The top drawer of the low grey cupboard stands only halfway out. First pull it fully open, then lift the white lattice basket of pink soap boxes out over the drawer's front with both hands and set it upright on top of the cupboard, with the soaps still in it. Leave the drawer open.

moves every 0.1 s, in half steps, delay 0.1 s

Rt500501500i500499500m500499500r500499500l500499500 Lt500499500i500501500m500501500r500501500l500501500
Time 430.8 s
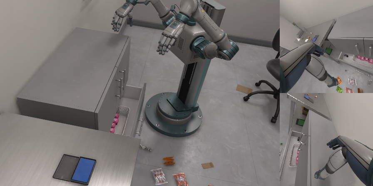C541 R489660580500600500430500428093t515490622i521603619m504605623r487605619l472601598e524639679 L543649511500600500570500572093t515510622i521397619m504395623r487394619l472398598e628656530

R502504500500502500500t500512500i500489503m500488500r500488500l500492504 L500506500t500488500i500511503m500512500r500512500l500508504
R504510499498506500500i500490503 L502514500500502502500r500512500
R509518495496514499500t500511500m500489500r500490499 L504526499499506504500t500489500m500511500r500511500
R515526494494522499500t500511500i500492502m500489500r500490499l501495502 L505540497499508506500t500488500i500510502m500512500r500510500l500505502
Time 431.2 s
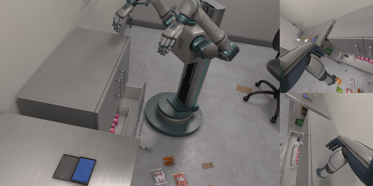C541 R490662580500600499428499430079t515501622i521594622m504594623r488594620l472594602e524639680 L543651511499600500571500571078t515499622i521406622m504406623r488406620l472405602e628657529

R521536493492530499500t500511500i500489501m500488500r500488500l501494502 L507556497497510508500t500489500i500518501m500512500r500511500l500506502
R523542494492534497500t500509500i500488501m500488500r500487500l500494502 L507564497497512508500t500491500m500512500r500510500
R526548492490536496500t500506500i500488500m500489500r500489500l500495502 L507570497498514510500t500494500m500512500r500510500l500504502
R526548490490538498500t500505500i500496500m500495500r500495500l500496502 L507572497498514510500t500495500i500507500m500511500r500511500l500503501
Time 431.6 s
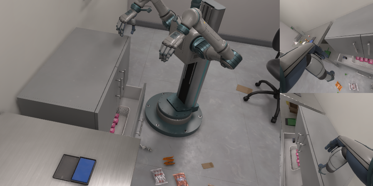C541 R494670578501600493414497449053t515512622i521582623m504580623r488580619l472588604e526638681 L544663511494600498576506565050t515487622i521423623m504420623r488418620l472411604e635667525

R526548492490538498500t500505500i500497500m500497500r500497500l500494502 L507570497496514510500t500495500m500506500r500505500l501505502
R524548492490538496500t500502500l500491502 L504570499496514510500t500494500i500504500m500504500r500506499l501508502
R524548492490536496500t501508498i500490499m500495499 L504572501499514508500t500492500l500507502
R524550492492536497500t500501500i500498500m500499500 L504572501499514508500t500498499i500504499m500503499r500503500l500511502
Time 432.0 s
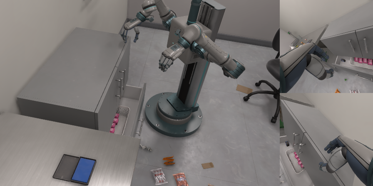C541 R500680576500599485403496475044t515518622i521577623m504576623r488576619l472579607e528636678 L545678510486599497582513556036t515481622i521429623m504429623r488427619l473419606e644681524

R523550494492538497500t500500499i500498500m500499500 L504570501498514510500t501482495i499512498m500506498l500508501
R524550492490538498500t499499500i500503500m500502500 L502570502498514510500t500494498i500503499m500502499
R524550492490538498500 L502572502496514510500t501484496i500506499m500503499
R522550491490536496500 L501572504496514510500t499506502i500493501m500496501
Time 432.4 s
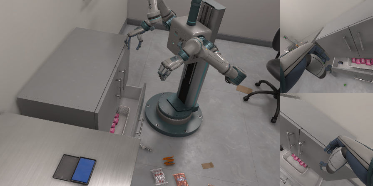C541 R505691574496598479400497503040t515519621i521574623m504575623r488576619l472577607e531635672 L546694510479598497586520547019t516469620i521436622m504433622r488429620l473427608e652694526

R521550493490536496500 L501570504498514510500
R521552493490538498500 L499570504498514510500
R520550491490538498500 L499568506498514510500t500504501e530538527
R520550491490538496500 L499572508496514510500
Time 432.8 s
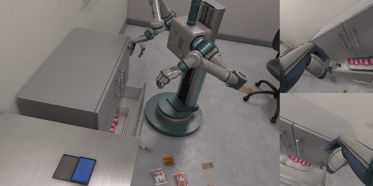C541 R509702572492596473405500531040t515520621i521575623m504575623r488576619l472577607e533636663 L546709511472596497589527537028t515474621i521431623m504430623r488429620l473428608e658705531

R519550493490536496500 L497572508496514510500
R519552493492536497500 L497570508498514510500
R519552493492536497500 L497568508498514510500
R519552493490536496500 L496568510496514510500
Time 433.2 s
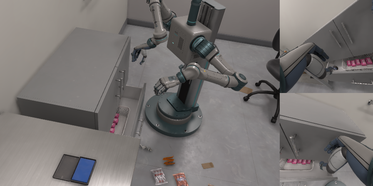C541 R513713571486594470417505556040t515520621i521575623m504575623r488576619l472577607e534640654 L545725513465594498590534527029t515475622i521430623m504430623r488429620l473428608e664713537

R517552493490538498500 L494570511496514510500
R517552493490538498500 L494570511498512510500
R517552493490536496500 L494570509498512510500
R515554494490536496500 L492570511496514510500e501528516
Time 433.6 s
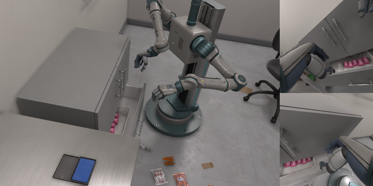C541 R517725569479592468436512576040t515520621i521575623m504575623r488576619l472577607e534646644 L544740515458591500590541517030t515475622i521430623m504430623r488429620l473428608e667718541

R513554494490536496500 L490568513496514510500
R515552492490536498500 L490566515498514510500
R515552492490538498500 L492568515498514510500e494534515
R513552494490536496500e501538470 L492568515496514512500e489546520
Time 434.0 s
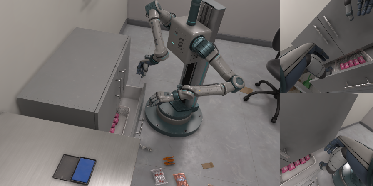C541 R520736567471590468460519590040t515520621i521575623m504575623r488576619l472577607e533654637 L542755519452588503588548507030t515475622i521430623m504430623r488429620l473428608e667724544

R513554494490536496500 L490568515496514512500e484554526
R511554494490536496500 L488566514496514510500e477558529
R513556494490538496500e481558481 L487566518496514510500e476552527
R511554494490536496500e480562485 L487566518496514510500e477538519
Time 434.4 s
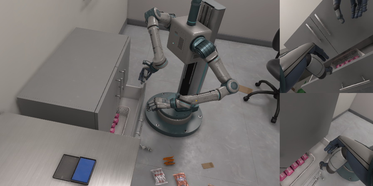C541 R522748566465589471487526596040t515520621i521575623m504575623r488576619l472577607e533663631 L539770522446584506584554497030t515475622i521430623m504430623r488429620l473428608e663735550

R509550493492534499500 L487562516496512510500e478528511
R509544495492530499500 L490554515497512508500e478524509
R507532497494522499500 L492540511497508506500e483518505
R504522499496514497500 L495528507497506504500e489510502
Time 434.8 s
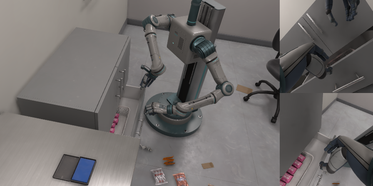C541 R524758565460588475511532594040t515520621i521575623m504575623r488576619l472577607e530674627 L537783526442581510580559488030t515475622i521430623m504430623r488429620l473428608e658742553

R502512498496508497500 L497514504e494504499
L500506502e498502500
R500500500500500500500
hold
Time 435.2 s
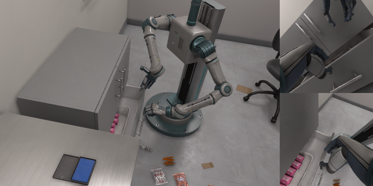C541 R524760565459588476516533593040t515520621i521575623m504575623r488576619l472577607e529677627 L536786527441580510579560486030t515475622i521430623m504430623r488429620l473428608e657744553

hold
R500506500 L500504498
R500520500e500520500 L500518500e500518500
R500536500e500536500 L500536500e500536500
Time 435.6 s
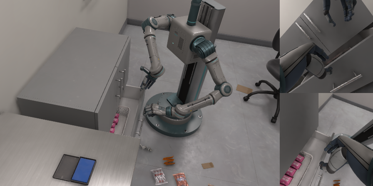C541 R524761565459588476516533593040t515520621i521575623m504575623r488576619l472577607e530677627 L536786527441580510579560486030t515475622i521430623m504430623r488429620l473428608e657744553

R500548500e500546500 L500548500e498546502
R500548500e500546500 L500550500e498546502
R500546500e500546500 L500546500e498544500
R500540500e500542500 L500540500e500542498
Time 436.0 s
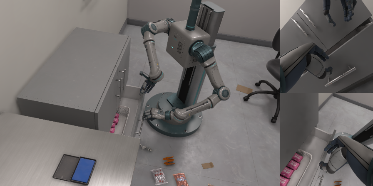C541 R524772565459588476516533593040t515520621i521575623m504575623r488576619l472577607e529686627 L536797527441580510579560486030t515475622i521430623m504430623r488429620l473428608e656753554

R500528500e500534502 L500528500e503536494
R500514500 L500514500e503520496
R500502500 Le500504498
hold
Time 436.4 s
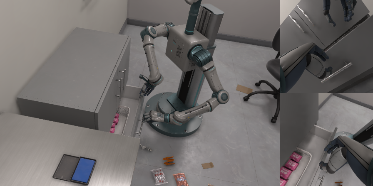C541 R524777565459588476516533593040t515520621i521575623m504575623r488576619l472577607e529693627 L536802527441580510579560486030t515475622i521430623m504430623r488429620l473428608e657760553

hold
hold
L494510501
L486522502e485506494
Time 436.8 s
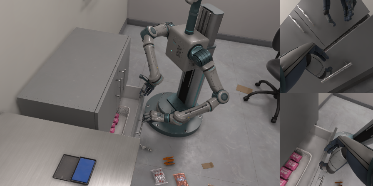C541 R524777565459588476516533593040t515520621i521575623m504575623r488576619l472577607e529693627 L536802527441580510579560486030t515475622i521430623m504430623r488429620l473428608e657760553

L477538502e476506488
L475554504e470510487
L477562504e467512491
L483560503500500502500t500495500i500503500m500504500r500506500l500502500e470514495
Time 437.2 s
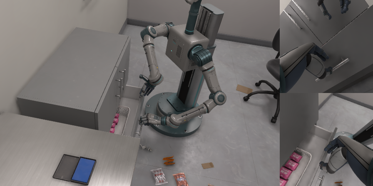C541 R524777565459588476516533593040t515520621i521575623m504575623r488576619l472577607e529693627 L531811527441580511579560486030t515475622i521430623m504430623r488429620l473428608e652762551

L492544501
L498528500i500503500m500504500r500506500l500502500
L500512500t500496500i500504500m500504500r500506500l500503500
Lt500496500m500504500r500506500
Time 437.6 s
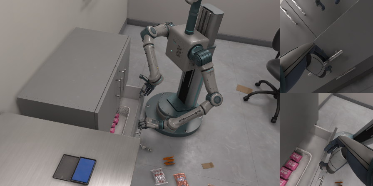C541 R524777565459588476516533593040t515520621i521575623m504575623r488576619l472577607e529693627 L530820528441580511578560486021t515470622i521434623m504434623r488436620l473430608e647765551

L500500500i500504500m500504500r500506500
Lt500496500i500504499m500504500r500506500l500503500
Lt500496500i500504499m500505500r500506500
L502500500m500505500r500501499l500504500
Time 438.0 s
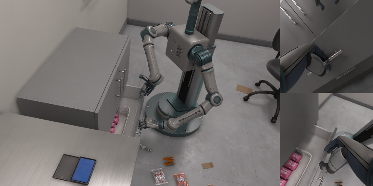C541 R524777565459588476516533593040t515520621i521575623m504575623r488576619l472577607e529693627 L530820528441580510578560486011t515465622i521439622m504439623r487442620l473433608e647765552

L511502498t500497500i501500500m500505500r500500499l500507500
L521502495t500496500m500505500l500507500e515488494
L536500491i500496501m500501499l500507499e526478492
L552502490t500496500l500501500
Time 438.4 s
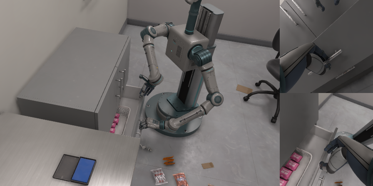C541 R524777565459588476516533593040t515520621i521575623m504575623r488576619l472577607e529693627 L532820527441580511578560486007t515461622i521438622m504441624r487439621l472440608e648764551

L567504486t500496500m500502498
L577504486t500498500i500501500m500503499
L581504485t501491495i500508498m500508497r501506498l500503500
L579504484t503476486i499518496m501513495r501509497l500504499e546470505
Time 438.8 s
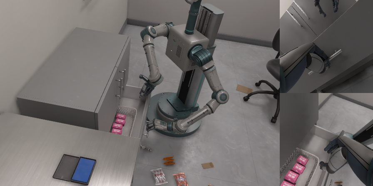C541 R524777565459588476516533593040t515520621i521575623m504575623r488576619l472577607e529693627 L546820525441580510578560485005t515457622i521435623m504439624r487437621l472439608e656760553

L573504485t507463473i499525491m501517492r501511496l501505499
L567504486t507461470i499525490m501516492l501504499
L558504489t507461470r501508497l500501500
L548504491t507460469i498521492m501512494r501506498
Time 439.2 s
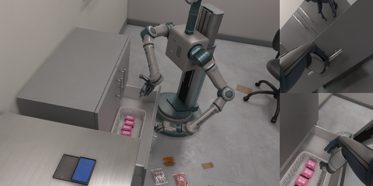C541 R524777565459588476516533593040t515520621i521575623m504575623r488576619l472577607e529693627 L561820522441580510578560485000t516456621i521442622m504444622r487442619l473442607e665754555

L536504491r501505498
L527498494t507463471m501510496l501505499
L517498495
L511500496
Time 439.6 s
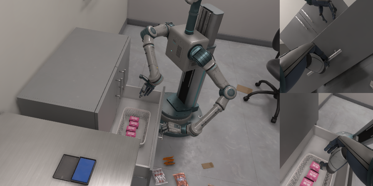C541 R524777565459588476516533593040t515520621i521575623m504575623r488576619l472577607e529693627 L567820521441580511578560485000t515454620i519442622m504445622r487442619l472440608e668752557

L513500496
hold
Li501524490m500513493r501506498l501503500
hold
L511498496t505470480i501518493m501510494r501505498l501502500
L505496497t502489495i500506498m502504498r500502499l500501500
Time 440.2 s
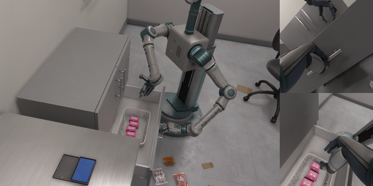C541 R524777565459588476516533593040t515520621i521575623m504575623r488576619l472577607e529693627 L567820521441580511578560485000t515454620i519441622m503445623r488442619l472439608e668752556

L500492498t500501500i499499500m501499500r500499500l500499500
R500502500 L502482498t500503500i499497501m500497500r500497500l499497500
R498506500 L503468496502498500500t500504499i499495501m500495500r500495500l500496500
R496512501 L503446494504494499500t500515500i500487501m501489500r500488500l500489500
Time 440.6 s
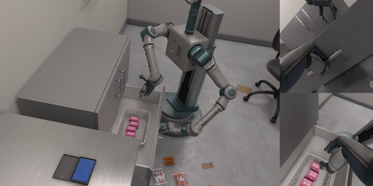C541 R524777565459588476516533593040t515520621i521575623m504575623r488576619l472577607e529693627 L568819521441580511579560486003t515459621i519439622m504443623r488440619l472438608e669751556

R496516501 L501428492509488497500t500513498i501492500m500488499r500491500l500493500
R496516501 L502422488515482496500t500510499i502497500m500492500r500495500l500496500
R494518501 L503422482519476495500t500503501m499498500l500499500
R494520501e489522504 L503424478521472493500t500499501
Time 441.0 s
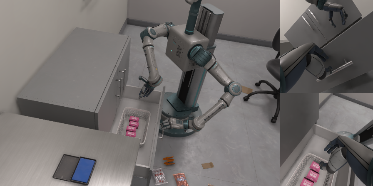C541 R524780565459588476516533593040t515520621i521575623m504575623r488576619l472577607e529695627 L568805519442581510581559496030t515475621i520430623m504430623r487430619l472429608e675742555

R494520501e487524508 L502424476523470494500t500504501i500494500m500495500r500494500l500494499
R494520501 L494428473523470494500i500494500m500494500
R494518501498500500500 L486432472523472494500t500504500r500496500
R494518501 L473444467521472493500
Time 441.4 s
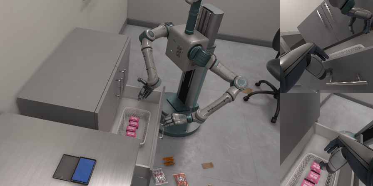C541 R522784565459588476516533593040t515520621i521575623m504575623r488576619l472577607e527700627 L568789514443582511581553523037t515478622i521426623m504427623r487426620l472424608e680730555

R494518501 L459458463522470491500
R494520501 L445476461522470491500
R494520501500500498500 L437494462521472493500
R494520501 L433506463521470493500
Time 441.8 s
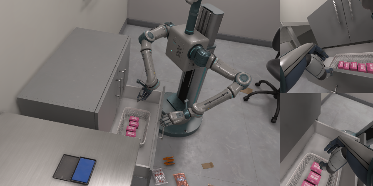C541 R521788565459588475516534593040t515520621i521575623m504575623r488576619l472577607e527702627 L559779506446583513576543549040t515480622i521425623m504425623r487425620l472423607e675717544

R496520501 L431514465521470493500
R496518501 L430520467521470493500
R494518501 L430524467521470493500
R494520501 L430524469522470491500
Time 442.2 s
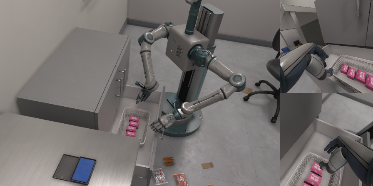C541 R520793566460588476517533593040t515520621i521575623m504575623r488576619l472577607e527705627 L544782499446583514565530570040t515480622i521425623m504425623r487425620l472423607e659710530

R494520501 L430524467522470491500
R494518501498498500500 L432524469520470491500
R494518501 L430526471519470493500
R494520501 L433534475521470493500
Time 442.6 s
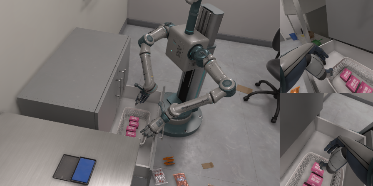C541 R518797566460588475516534593040t515520621i521575623m504575623r488576619l472577607e526708627 L529788492448584517548513587040t515480622i521425623m504425623r487425620l472423607e644716523

R494518499500500498500 L438540480521472493500
R496518501 L445544487519472493500
R496516501 L453546493517474493500
R496512501 L466540499513480494500
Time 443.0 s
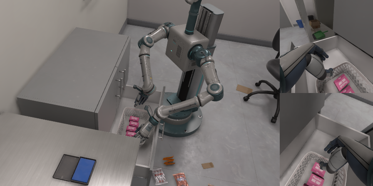C541 R517801566461589475516534593040t515520621i521575623m504575623r488576619l472577607e527711627 L516796488448583519528496596040t515480622i521425623m504425623r487425620l472423607e626722520

R496508499 L480528501509486497500
R498504500 L492512501
hold
L500500498
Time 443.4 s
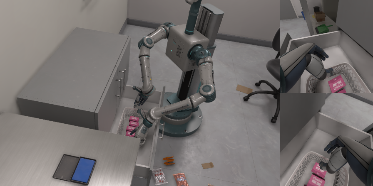C541 R516803566461589475516534593040t515520621i521575623m504575623r488576619l472577607e527713627 L510803488448583520517488598040t515480622i521425623m504425623r487425620l472423607e618725520

hold
R500502500 L500502500
R502510500 L502510500
R504520501t500504500i500496500m500495500r500495500l500491501 L504520499t500495500i500506500m500505500r500505500l500506500
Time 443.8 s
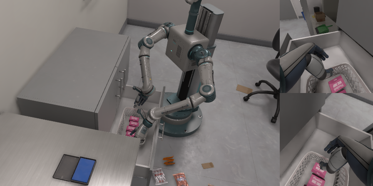C541 R516803566461589475516534593040t515520621i521575623m504575623r488576619l472577607e527713627 L510803488448583519517488598040t515480622i521425623m504425623r487425620l472423607e618725520

R507536497e506538499 L506538501
R507550495t500504500i500496500m500495500r500495500e513554496 L506550503t500495500i500506500m500505500r500505500l500507500
R505556493t500503500i500496500m500495500r500495500l501499500e521556493 L505556507t500496500i500506500m500505500r500505500l500508500
R502550490t500503500m500496500r500495500l501502500e525550494 L503548507t500496500i500506500m500505500r500505500
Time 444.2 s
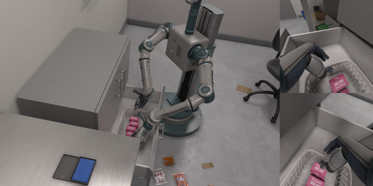C541 R518810565461589475517534593032t515523621i521571623m504570623r488571619l472569608e528720626 L512811489448583519518488598030t515475622i521431623m504430623r487430620l472429607e617728521

R501536494t500503500i500496500m500495500r500495500e519540497 L501536508t500496500i500507499m500505500r500505500l500506500
R501522496t500504500i500496500m500495500r500495500l500506500e512524500 L501522504t500496500i500506499m500505500r500505500l500504500
R498510498i500496500m500495500r500495500e506512499 L500510502t500496500m500505500r500505500l500504500
Rt500504500i500496500m500495500r500495500 Lt500496500m500505500r500505500l500503500
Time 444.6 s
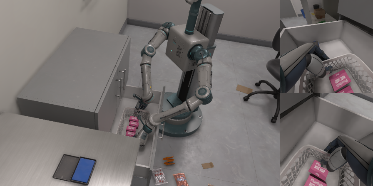C541 R518819564461589475517534593023t515527622i521566623m504564623r488564619l473572608e533728625 L512818490448583519518488598018t515471622i521439622m504436623r487436620l472437608e615732522

Rt500504500i500496499m500495500r500495500 Lt500495500i500503499m500505500r500505500l500503500
Rt500504500i500496499m500495500r500495500 Lt500495500i500503499m500505500r500505500l500503500
Rt500504500i500497499m500495500r500495500 Lt500495500i501500500m500505500r500505500l500503500
R500500500t500504500i500500501m500495500r500495500 Lt500495500i500498501m500505500r500505500l500504500
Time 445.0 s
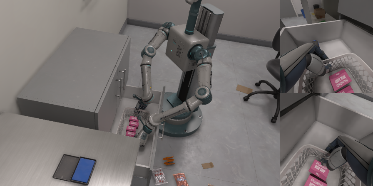C541 R518819564461589475516534593013t515532622i521561622m504558623r488558619l472575608e533729625 L512819490448583519518488598007t515465622i521443621m504442623r487442620l472441608e614732522

Rm500501500r500500499 Lt500495500m500505500r500505500l500504499
Rt500503500i500500501m500501499r500501500 Lt500495500r500503500
Rt500503501i500498500m500501500 Lt500500499i500503499m500500499
Rt500503500i500495499 Li500504499l500499500
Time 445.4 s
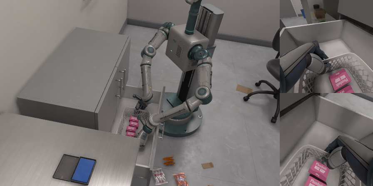C541 R518819564461589475516534593008t515536622i521561622m504557623r488556619l472575608e533729625 L512819490448583519518488598003t515461623i521441622m504447624r487447620l473446607e614732522

Rt500504500i500495499
Rt500505500i500495499 Li500498501
Ri500495499 Li500498500l500499501
Rt500504498i500498499m500498499r500499499 Li500502499l500497501
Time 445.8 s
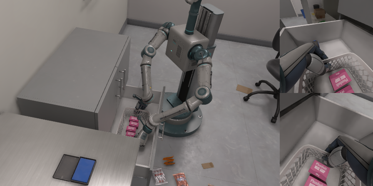C541 R518819564461589475516534593002t515539622i521556621m504557623r487557620l472575608e533729625 L512819490448583519518488598002t515462622i521444621m504446623r487447620l473445607e614732522

Rt502514493i499493498m500495498r500497499l500499500 Li500499500l500495501
R500496500t503523488i499489496m500492497r500497499 L500496500i500497501
R500490500t503524487i499488495m501493497l500498500 L500490500
R500478500i499487495m501492497r501496499l500497500 L502478500
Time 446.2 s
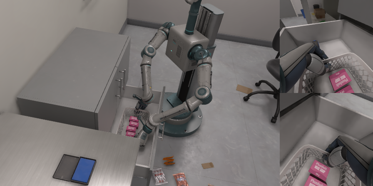C541 R518819564461589475516534593000t515541621i521554621m504555623r487556619l472574608e533729625 L512819490448583519518488598003t515462622i521442622m504446623r487447620l473440608e614732522

R502468500t504524488l500497500 L502468500i500501500
R502456498m500491496l500497500 L502458502t499500500
R502448498r500495498l500497500 L502448502i500503500m500501500e519480493
R504438501 L503438505i500504499e525478494
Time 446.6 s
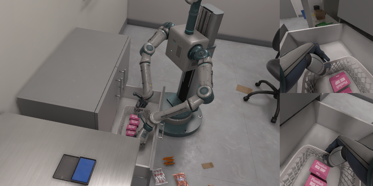C541 R518813564461589475516533593000t515542621i520554621m504556623r488556620l472571608e530724626 L512813490448583519517488598004t515462621i521441622m504444624r487445621l473440608e617729521

R506432503 L507432509i500504499e529474494
R509424509l500498500 L512426516t500499500i501500500m501503499r501504499l500502500e533472495
R513420518 L514422525t502490496i500505498m501506497r501505498l500503500
R520414529 L521416534t503481492i499510497m501509496r501507497
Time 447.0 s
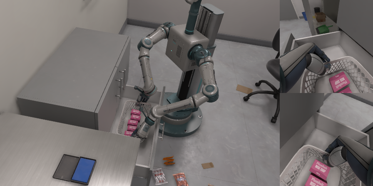C541 R519799565462589475516533593000t515542621i520554621m504555623r487556619l472568608e525714628 L514799491448583519517489598004t515462622i521443622m504443624r487445621l472440608e623724520

R523410536 L524412542t503477488i499514495m501511495r501508497l500502500
R526406543 L528408551t502482491
R527406545 L530408553i499511496m501513494r502508497l500501500
R526414543 L527418549t502483491m500512495l500502500
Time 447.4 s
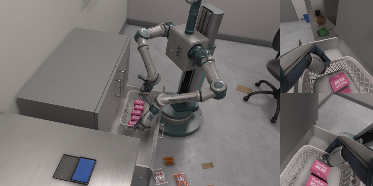C541 R524781573462589475516533593000t515542622i520554621m504555623r487556619l472567608e518700635 L519780499448583519517489598000t516453618i522447621m505443624r487445621l472443608e633717520

R523428534 L521432544t503482491r501508497
R517448523 L515452533i499513495
R510466514 L511468522m501513494l501502500
R503482505t503523488l501499500 L504484513502500498500t503481490
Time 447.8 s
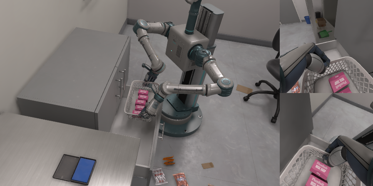C541 R529766582462589475516533593000t515542622i520554621m504555623r487556619l472567608e516689642 L524765507447583519517489598000t515453619i521446621m503443624r487445621l472444607e640712521

hold
hold
hold
R497506493 L498508502
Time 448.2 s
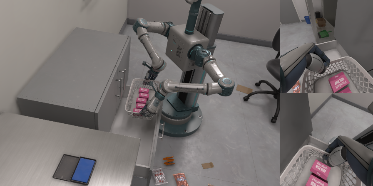C541 R529764583462589475516533593000t515542622i520554621m504555623r487556619l473566608e515688643 L524763508448583519518488598000t515453619i520446621m503443624r486445621l472445607e641712522

R494516489 L494518499l500501500
R490530484 L489532492
R487542480 L484544487r502508497
R482556475 L478558482l501502500
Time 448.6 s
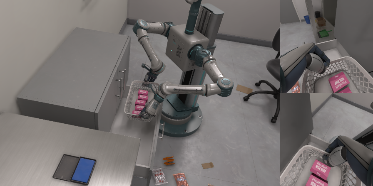C541 R528768581462589475516533593000t515542622i520554621m504555623r487556619l473566608e515690642 L523768506448583519518488598000t515453619i520446621m503444624r486445621l472445607e640713521

R476568470 L475568478
R475576468 L476578474e462526494
R475578468 L476580474m501514494e462530496
R478578470 L475582478e460530498
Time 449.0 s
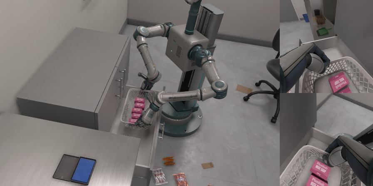C541 R523784575462589475516533593000t515542622i520554621m504555623r487556619l473566608e517700637 L518783501448583520518488598000t515453619i520446621m503444624r487446621l472445607e633717520

R480580475 L477582480e455534501
R483580479t503522488m501490495 L482582485m503512494e459536504
R486578484 L485580490l501502500e463532504
R492572489 L491576494
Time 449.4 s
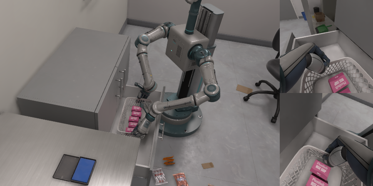C541 R519801571462589475516533593000t515542622i520554621m504555623r487555619l473566608e521712632 L514801496448583520518488598000t515452619i520445621m502444625r487446621l472446607e624723520

R495564493 L494566499
R497554495 L496550501
R499544496 L497536504
R498532498 L499520504
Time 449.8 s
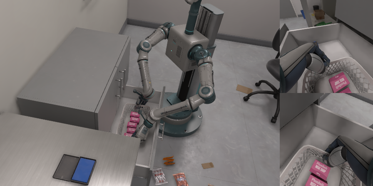C541 R518814570461589475516533593000t515541621i520554621m504555623r487556619l473566608e524722630 L512813496448583520518488598000t515453619i520445621m502445625r487446621l472446607e618729521

R500524498 L499512504
R501516496
R501510496 Lm502511495
hold
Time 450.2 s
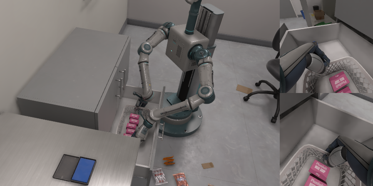C541 R518819570461589475516533593000t515542621i520554621m504555623r487556619l473566608e526726629 L512813496447583519518489598000t515453619i520445621m503445624r487446621l472446607e618730521

hold
L502508498t502485493i500511496m501509496r501506498
L501502496t501495498i500504499m500503499r500502499l500501500
L500506498503498496500t500501500i500499500m500499500r500499500l500499500
L502512500504498499500t500503500i499497501m500496500r500496500l499497501
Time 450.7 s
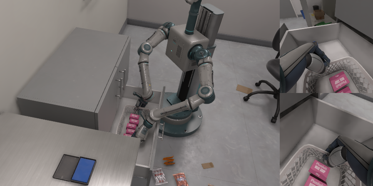C541 R518819570461589475516534593000t515542621i520554621m504555623r487555619l473566608e527726629 L512813495448583520518488598000t515454619i521445621m503445625r487446621l472446607e618729521

L504524503507500497500t500505500i499495501m500494500r500493501l500496500
Rt503521489r501495498 L506534503509500497500t499504503i500503499m500500499r500500499
L508542503511500498500t498510504i501504499m501508498r501507498l501503499
L507548505511500496500i501503499
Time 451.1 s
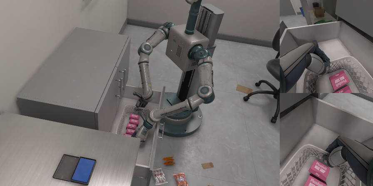C541 R518819570461588474516534593000t515541621i520554621m504555623r487555619l473566608e527727629 L512814495448582523518484597000t519453617i520441622m503440624r487441621l472442608e617729521

L507552507509500493500t494511504i500499500m501503499r501503499
L504550511507500493500t492505503i500496501m500503498r500502499l500500501
L501534506t496493498i500499501l500494501
Lt499491497m500504498r500502499l500496501
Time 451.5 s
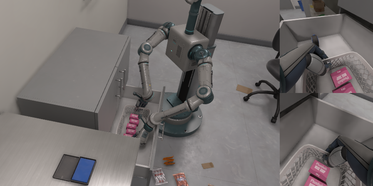C541 R518819570461589475516534593000t515541621i520553621m504554622r487555619l473566608e526726629 L514821496450582528517478596004t517462621i521441622m504446623r488446620l472445607e615731522

L500502502t500491497i499503499m501505498r501503499l500499500
L500502500t500490497i499504499m501508498r501504498
Lt500489496i500504499m500508497
Lt501488495i500503499m500508497l500499500
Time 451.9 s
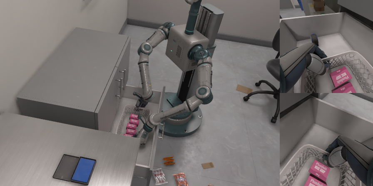C541 R518819570461589475516534593000t515541621i520553621m504554622r487555619l473566608e527727629 L514821497450582528517478596000t516460621i520444621m504446623r488446620l473442608e615731522

Lt501485494i500505499m501510496
Lt501484494m501511496
Lt501483492i500505498l500499500
Lt502482492i500506498m501511495
Lt502480491m502512494
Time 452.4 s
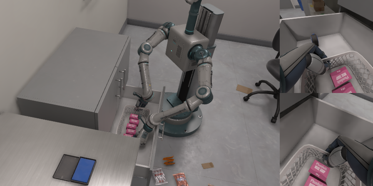C541 R518819570461589475516534593000t515541621i520553621m504554622r487555619l473566608e527727629 L514821496450582528517478596000t516459621i521446621m503446625r488446619l473441607e615731522

hold
Lt502478490i499507498m500513494l500499500
Lt502477488i499508497m499513493r500504498
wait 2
R500496500 L500498500
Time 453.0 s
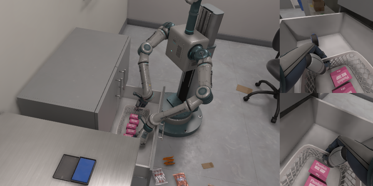C541 R518819570461589475516534593000t515541621i520553621m504554622r487555619l473566608e527727629 L514821496450582528517478596000t517459621i520446621m504446624r487446619l473440607e615731522

R500492500 L500492500
R502482498 L502482500
R504472499 L502472500t503477488m501515493l500499500
R504460499 L504460501
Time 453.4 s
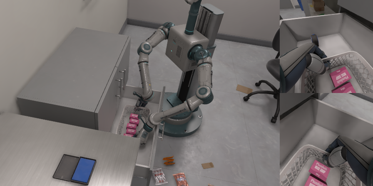C541 R518818570461589475516533593000t515541621i520553621m504554622r487554619l473566608e526725629 L514820496450582528517478596000t516458621i520445621m504446624r487446619l473440607e616730522

R504454499 L506452501e525486496
R507448497 L508448499e529484496
R509442493 L509444497e525474494
R511434492 L509434495e527470494
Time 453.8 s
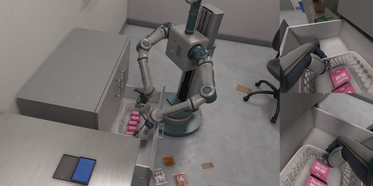C541 R519808570461589475516534593000t515541621i520553621m504554622r487554619l473566608e523719630 L515811496450582528517478596000t516459621i520446621m501447625r487446619l473439607e621727521

R512426490 L513426494
R514418488 L516420490m504515491r501503499l500499500
R515414484 L516416490
R515410482 L516410488
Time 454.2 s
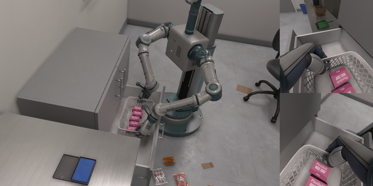C541 R522793568461589475516534593000t515541621i520553621m504554622r487554619l473566608e522709630 L518795494450582527517478596000t515459621i520446621m501447624r487446619l473439607e627720520

R517408482 L516408486
R515412482 L516414488
R514424486 L514428490
R510444487t503521490 L509448493m504516491r501502499l500499500
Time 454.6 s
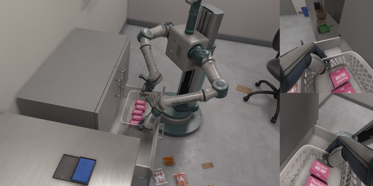C541 R525775565462589475516533593000t515541621i520553621m504554622r487554619l473566608e524698630 L521776491450582527517478596000t515458621i520445621m501446624r487446619l472438607e634714520

R506464491 L507464497
R501482494 L502482500
hold
R500498498
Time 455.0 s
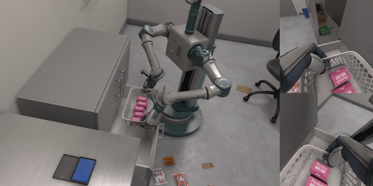C541 R527766563461589475516533593000t515541621i520553621m504554623r487555619l473566608e526694629 L523768490450582528517478596000t516458621i520445621m503446624r488445619l472437608e636713520

hold
R500496498 L499498504
R500488500 L501490504
R500476502 L501478508
R501458506 L500460512
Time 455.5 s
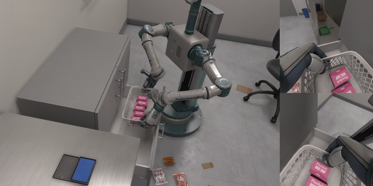C541 R527765564461589475516533593000t515541621i520553621m504554623r487554619l473566608e526693630 L523767490450582528517478596000t516458621i520445621m503446624r488445619l472437608e636712520

R500442510 L501444516t504477488m502518491r500502499l500499500
R502422514 L503424521
R503408517 L504410523
R503398521 L504400527
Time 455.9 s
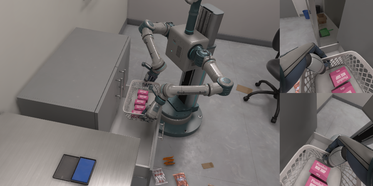C541 R527751567461589475516533593000t515541621i520553621m504554623r487555619l473566608e526685633 L523753493450582528517478596000t516457621i520445621m503446625r488445619l472436608e638711521

R503396521 L504398527
R503394521 L502396527
R503392521 L502394527t504478488m502519489r500501500e485488496
R503392521 L502392529500500500500e479490495
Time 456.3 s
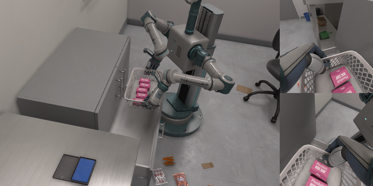C541 R528730572461589475516533593000t515541621i520553621m504555623r487555619l473566608e528672640 L524732498449582528517478596000t516457621i520445621m503446625r488445619l472436608e638707521

R501394520 L502396527e474482496
R499394520 L500396526
R497394522 L500394528
R494396523 L495396530
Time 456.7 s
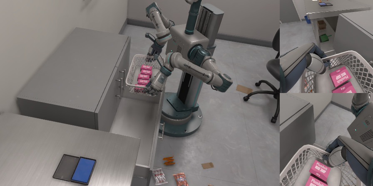C541 R528707576461589475516533593000t515541621i520554621m504555623r487555619l473566608e535660646 L524709503449582527517478596000t517457621i520445621m504446624r488445619l472436608e633704520

R490396525t503520491m501490495 L489396533
R481402529 L480404537
R468410533 L469410542
R453422541 L454422547500500500500
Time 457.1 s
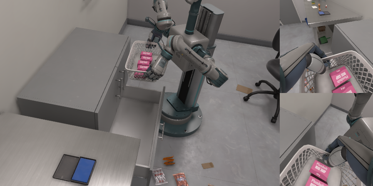C541 R525687583461589475516533593000t515541622i520554621m504555623r487555619l473566608e545650652 L521689509449582528517478596000t517457621i520444621m504446624r488445619l472436608e624695520

R442434546 L441434553
R429450550 L428450557e419458524
R421464552 L420464558e414462529
R413480553 L412480559e418470534
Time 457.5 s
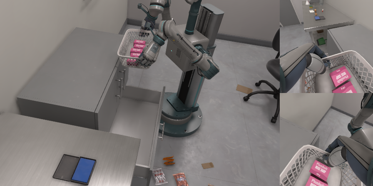C541 R512674593461589475516533593000t515541622i520554621m504555623r487555619l473566608e550646658 L509676519450582528517478596000t517457621i520444621m504446624r488445619l472436608e610685524

R408488554 L409488561m502520489r500502500e417474538
R408496554 L407496560
R409498552 L405498560
R409500552 L406500558
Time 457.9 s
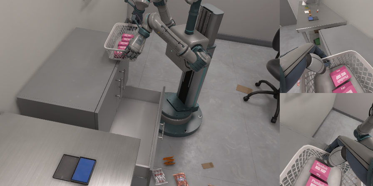C541 R493672605462589475516533593000t515541622i520554621m504555623r487555619l473566608e544646665 L489674531450582528517478596000t516457621i520444621m503446624r487445620l472436608e592679532

R408502554 L407500560m503521488r500503499
R411506553 L410504559
R416512547 L415510553
R427518541 L424518547
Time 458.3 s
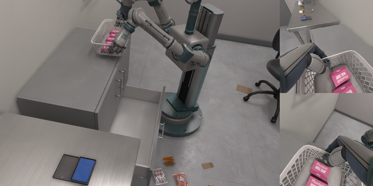C541 R474673616461589475516533593000t515541622i520554621m504555623r487555619l473566608e537648670 L470675542450582528517478596000t516457621i520444621m503446624r487446620l472436608e576676545

R442524533 L439524539
R458528524 L457528530
R473530516 L470530522
R487528506 L484528514
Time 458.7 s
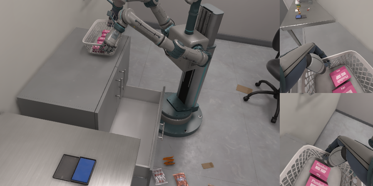C541 R462679623461589475516534593000t515541622i520554621m504555623r487555619l473566608e530652673 L459681549450582528517478596000t516458621i520445621m503446624r487446620l472436608e566677557

R496520501 L493522507
R500512498 L499514504
R502506498 L499508504
L499506504
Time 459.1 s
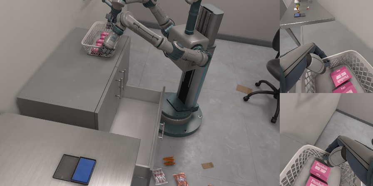C541 R461683623461589475516533593000t515541622i520554621m504555623r487555619l473566608e528653676 L457685550449582528517478596000t516458621i520445621m503446624r487445620l472436608e565679556

R500502498
hold
Rr501494497
hold
R502504498 L499506504
R502506498 L499508504
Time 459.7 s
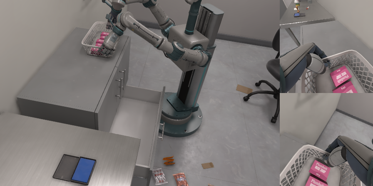C541 R461683624461588475516534593000t515541622i520554621m504555623r487555619l473566608e528653677 L457685550449582528517478596000t516458621i520445621m503446624r487445620l472436608e565680556

R500506498 L498508502
hold
hold
R501502496t502515494i500491497m501493497r500497499 L497504504t502483492i500506498m502515492r500501500
R501498496t500505498i500497499m500498499r500499500 L497500504t501494498i500502500m501505498
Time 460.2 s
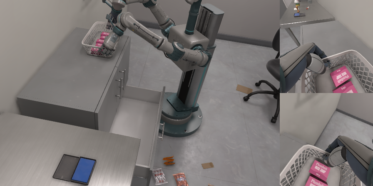C541 R461684624460588475515534593000t515541622i520553621m504554623r488555619l473566608e527653677 L457686550449582528517478596000t517458621i520445621m503446624r487446620l472436608e565680555

R500496498t500499500i500501500m500501500r500501500l500501500 L497498504t500501500i500499500m500499500r500499500l500499500
R500494498t500497500i499503501m500503500r500503500l500504500 L498496502t500503500i500497500m500497500r500496500l500496500
R502488498t500495500i499504501m500504499r500505500l500506500 L500490500t500505500i500496500m500496499r500495500l500494500
R506478501t500484500i500516502m500518500r499518500l500514499 L504480499t500518500i500485501m500484498r501486499l500486499
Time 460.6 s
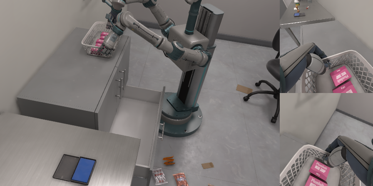C541 R461683623461588475516534593003t515539622i520557622m504558623r487558619l473569608e528653676 L457685550450582528517478596003t516460621i521442622m503442625r487442620l472434608e565679556

R512460504t500479500i500525501m500523499r500520500l500515498 L509460493t499521500i500472500m500478497r501483499l500486499
R517442505i501518500m500515500r501514500 L516442486t499517500i500479500m501484498r501488499l501493499
R532430505i501507500l500502500 L529432484i500493500m501493499r500491500
R546428501i501499500m500499500l500496501 L543430483i500505500l500500501
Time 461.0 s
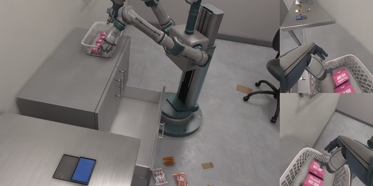C541 R464673624461588474516534593045t515519622i520579623m504579623r487578620l473584606e532651673 L460675549450582528517478596046t515480621i521417622m504422622r488426620l473421607e565675561

R559434497l500496501 L557436483m500501501r500497500
R564446492 L563446484e539482460
R554464492 L553466486e532490463
R535480495 L536480491
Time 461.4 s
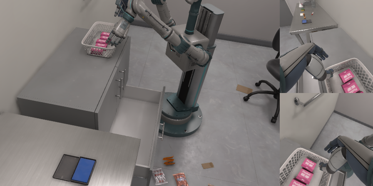C541 R477660623461588474516534593045t515517622i521577623m504578623r488578620l472580607e542645670 L472662545449581528517478596045t515482621i521423623m504423623r488422620l472420607e571669558

R516492499 L517492497
hold
hold
hold
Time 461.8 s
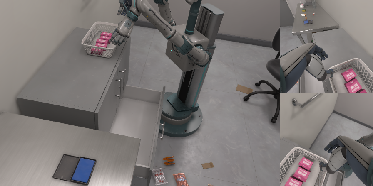C541 R480658623461588475516534593045t515517622i521577623m504578623r488578620l472580607e546644669 L475660544449582528517478596045t515482621i521423623m504423623r488422620l472420607e575668554

hold
hold
hold
hold
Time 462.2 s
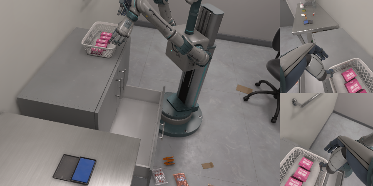C541 R480658623461589475516534593045t515517622i521577623m504578623r488578620l472580607e546644669 L475660544449582528517478596045t515482621i521423623m504423623r488422620l472420607e575668554

hold
hold
hold
hold
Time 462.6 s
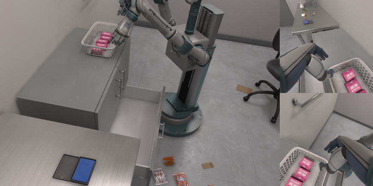C541 R480658623461589475516534593045t515517622i521577623m504578623r488578620l472580607e546644669 L475660544449582528517478596045t515482621i521423623m504423623r488422620l472420607e575668554

done
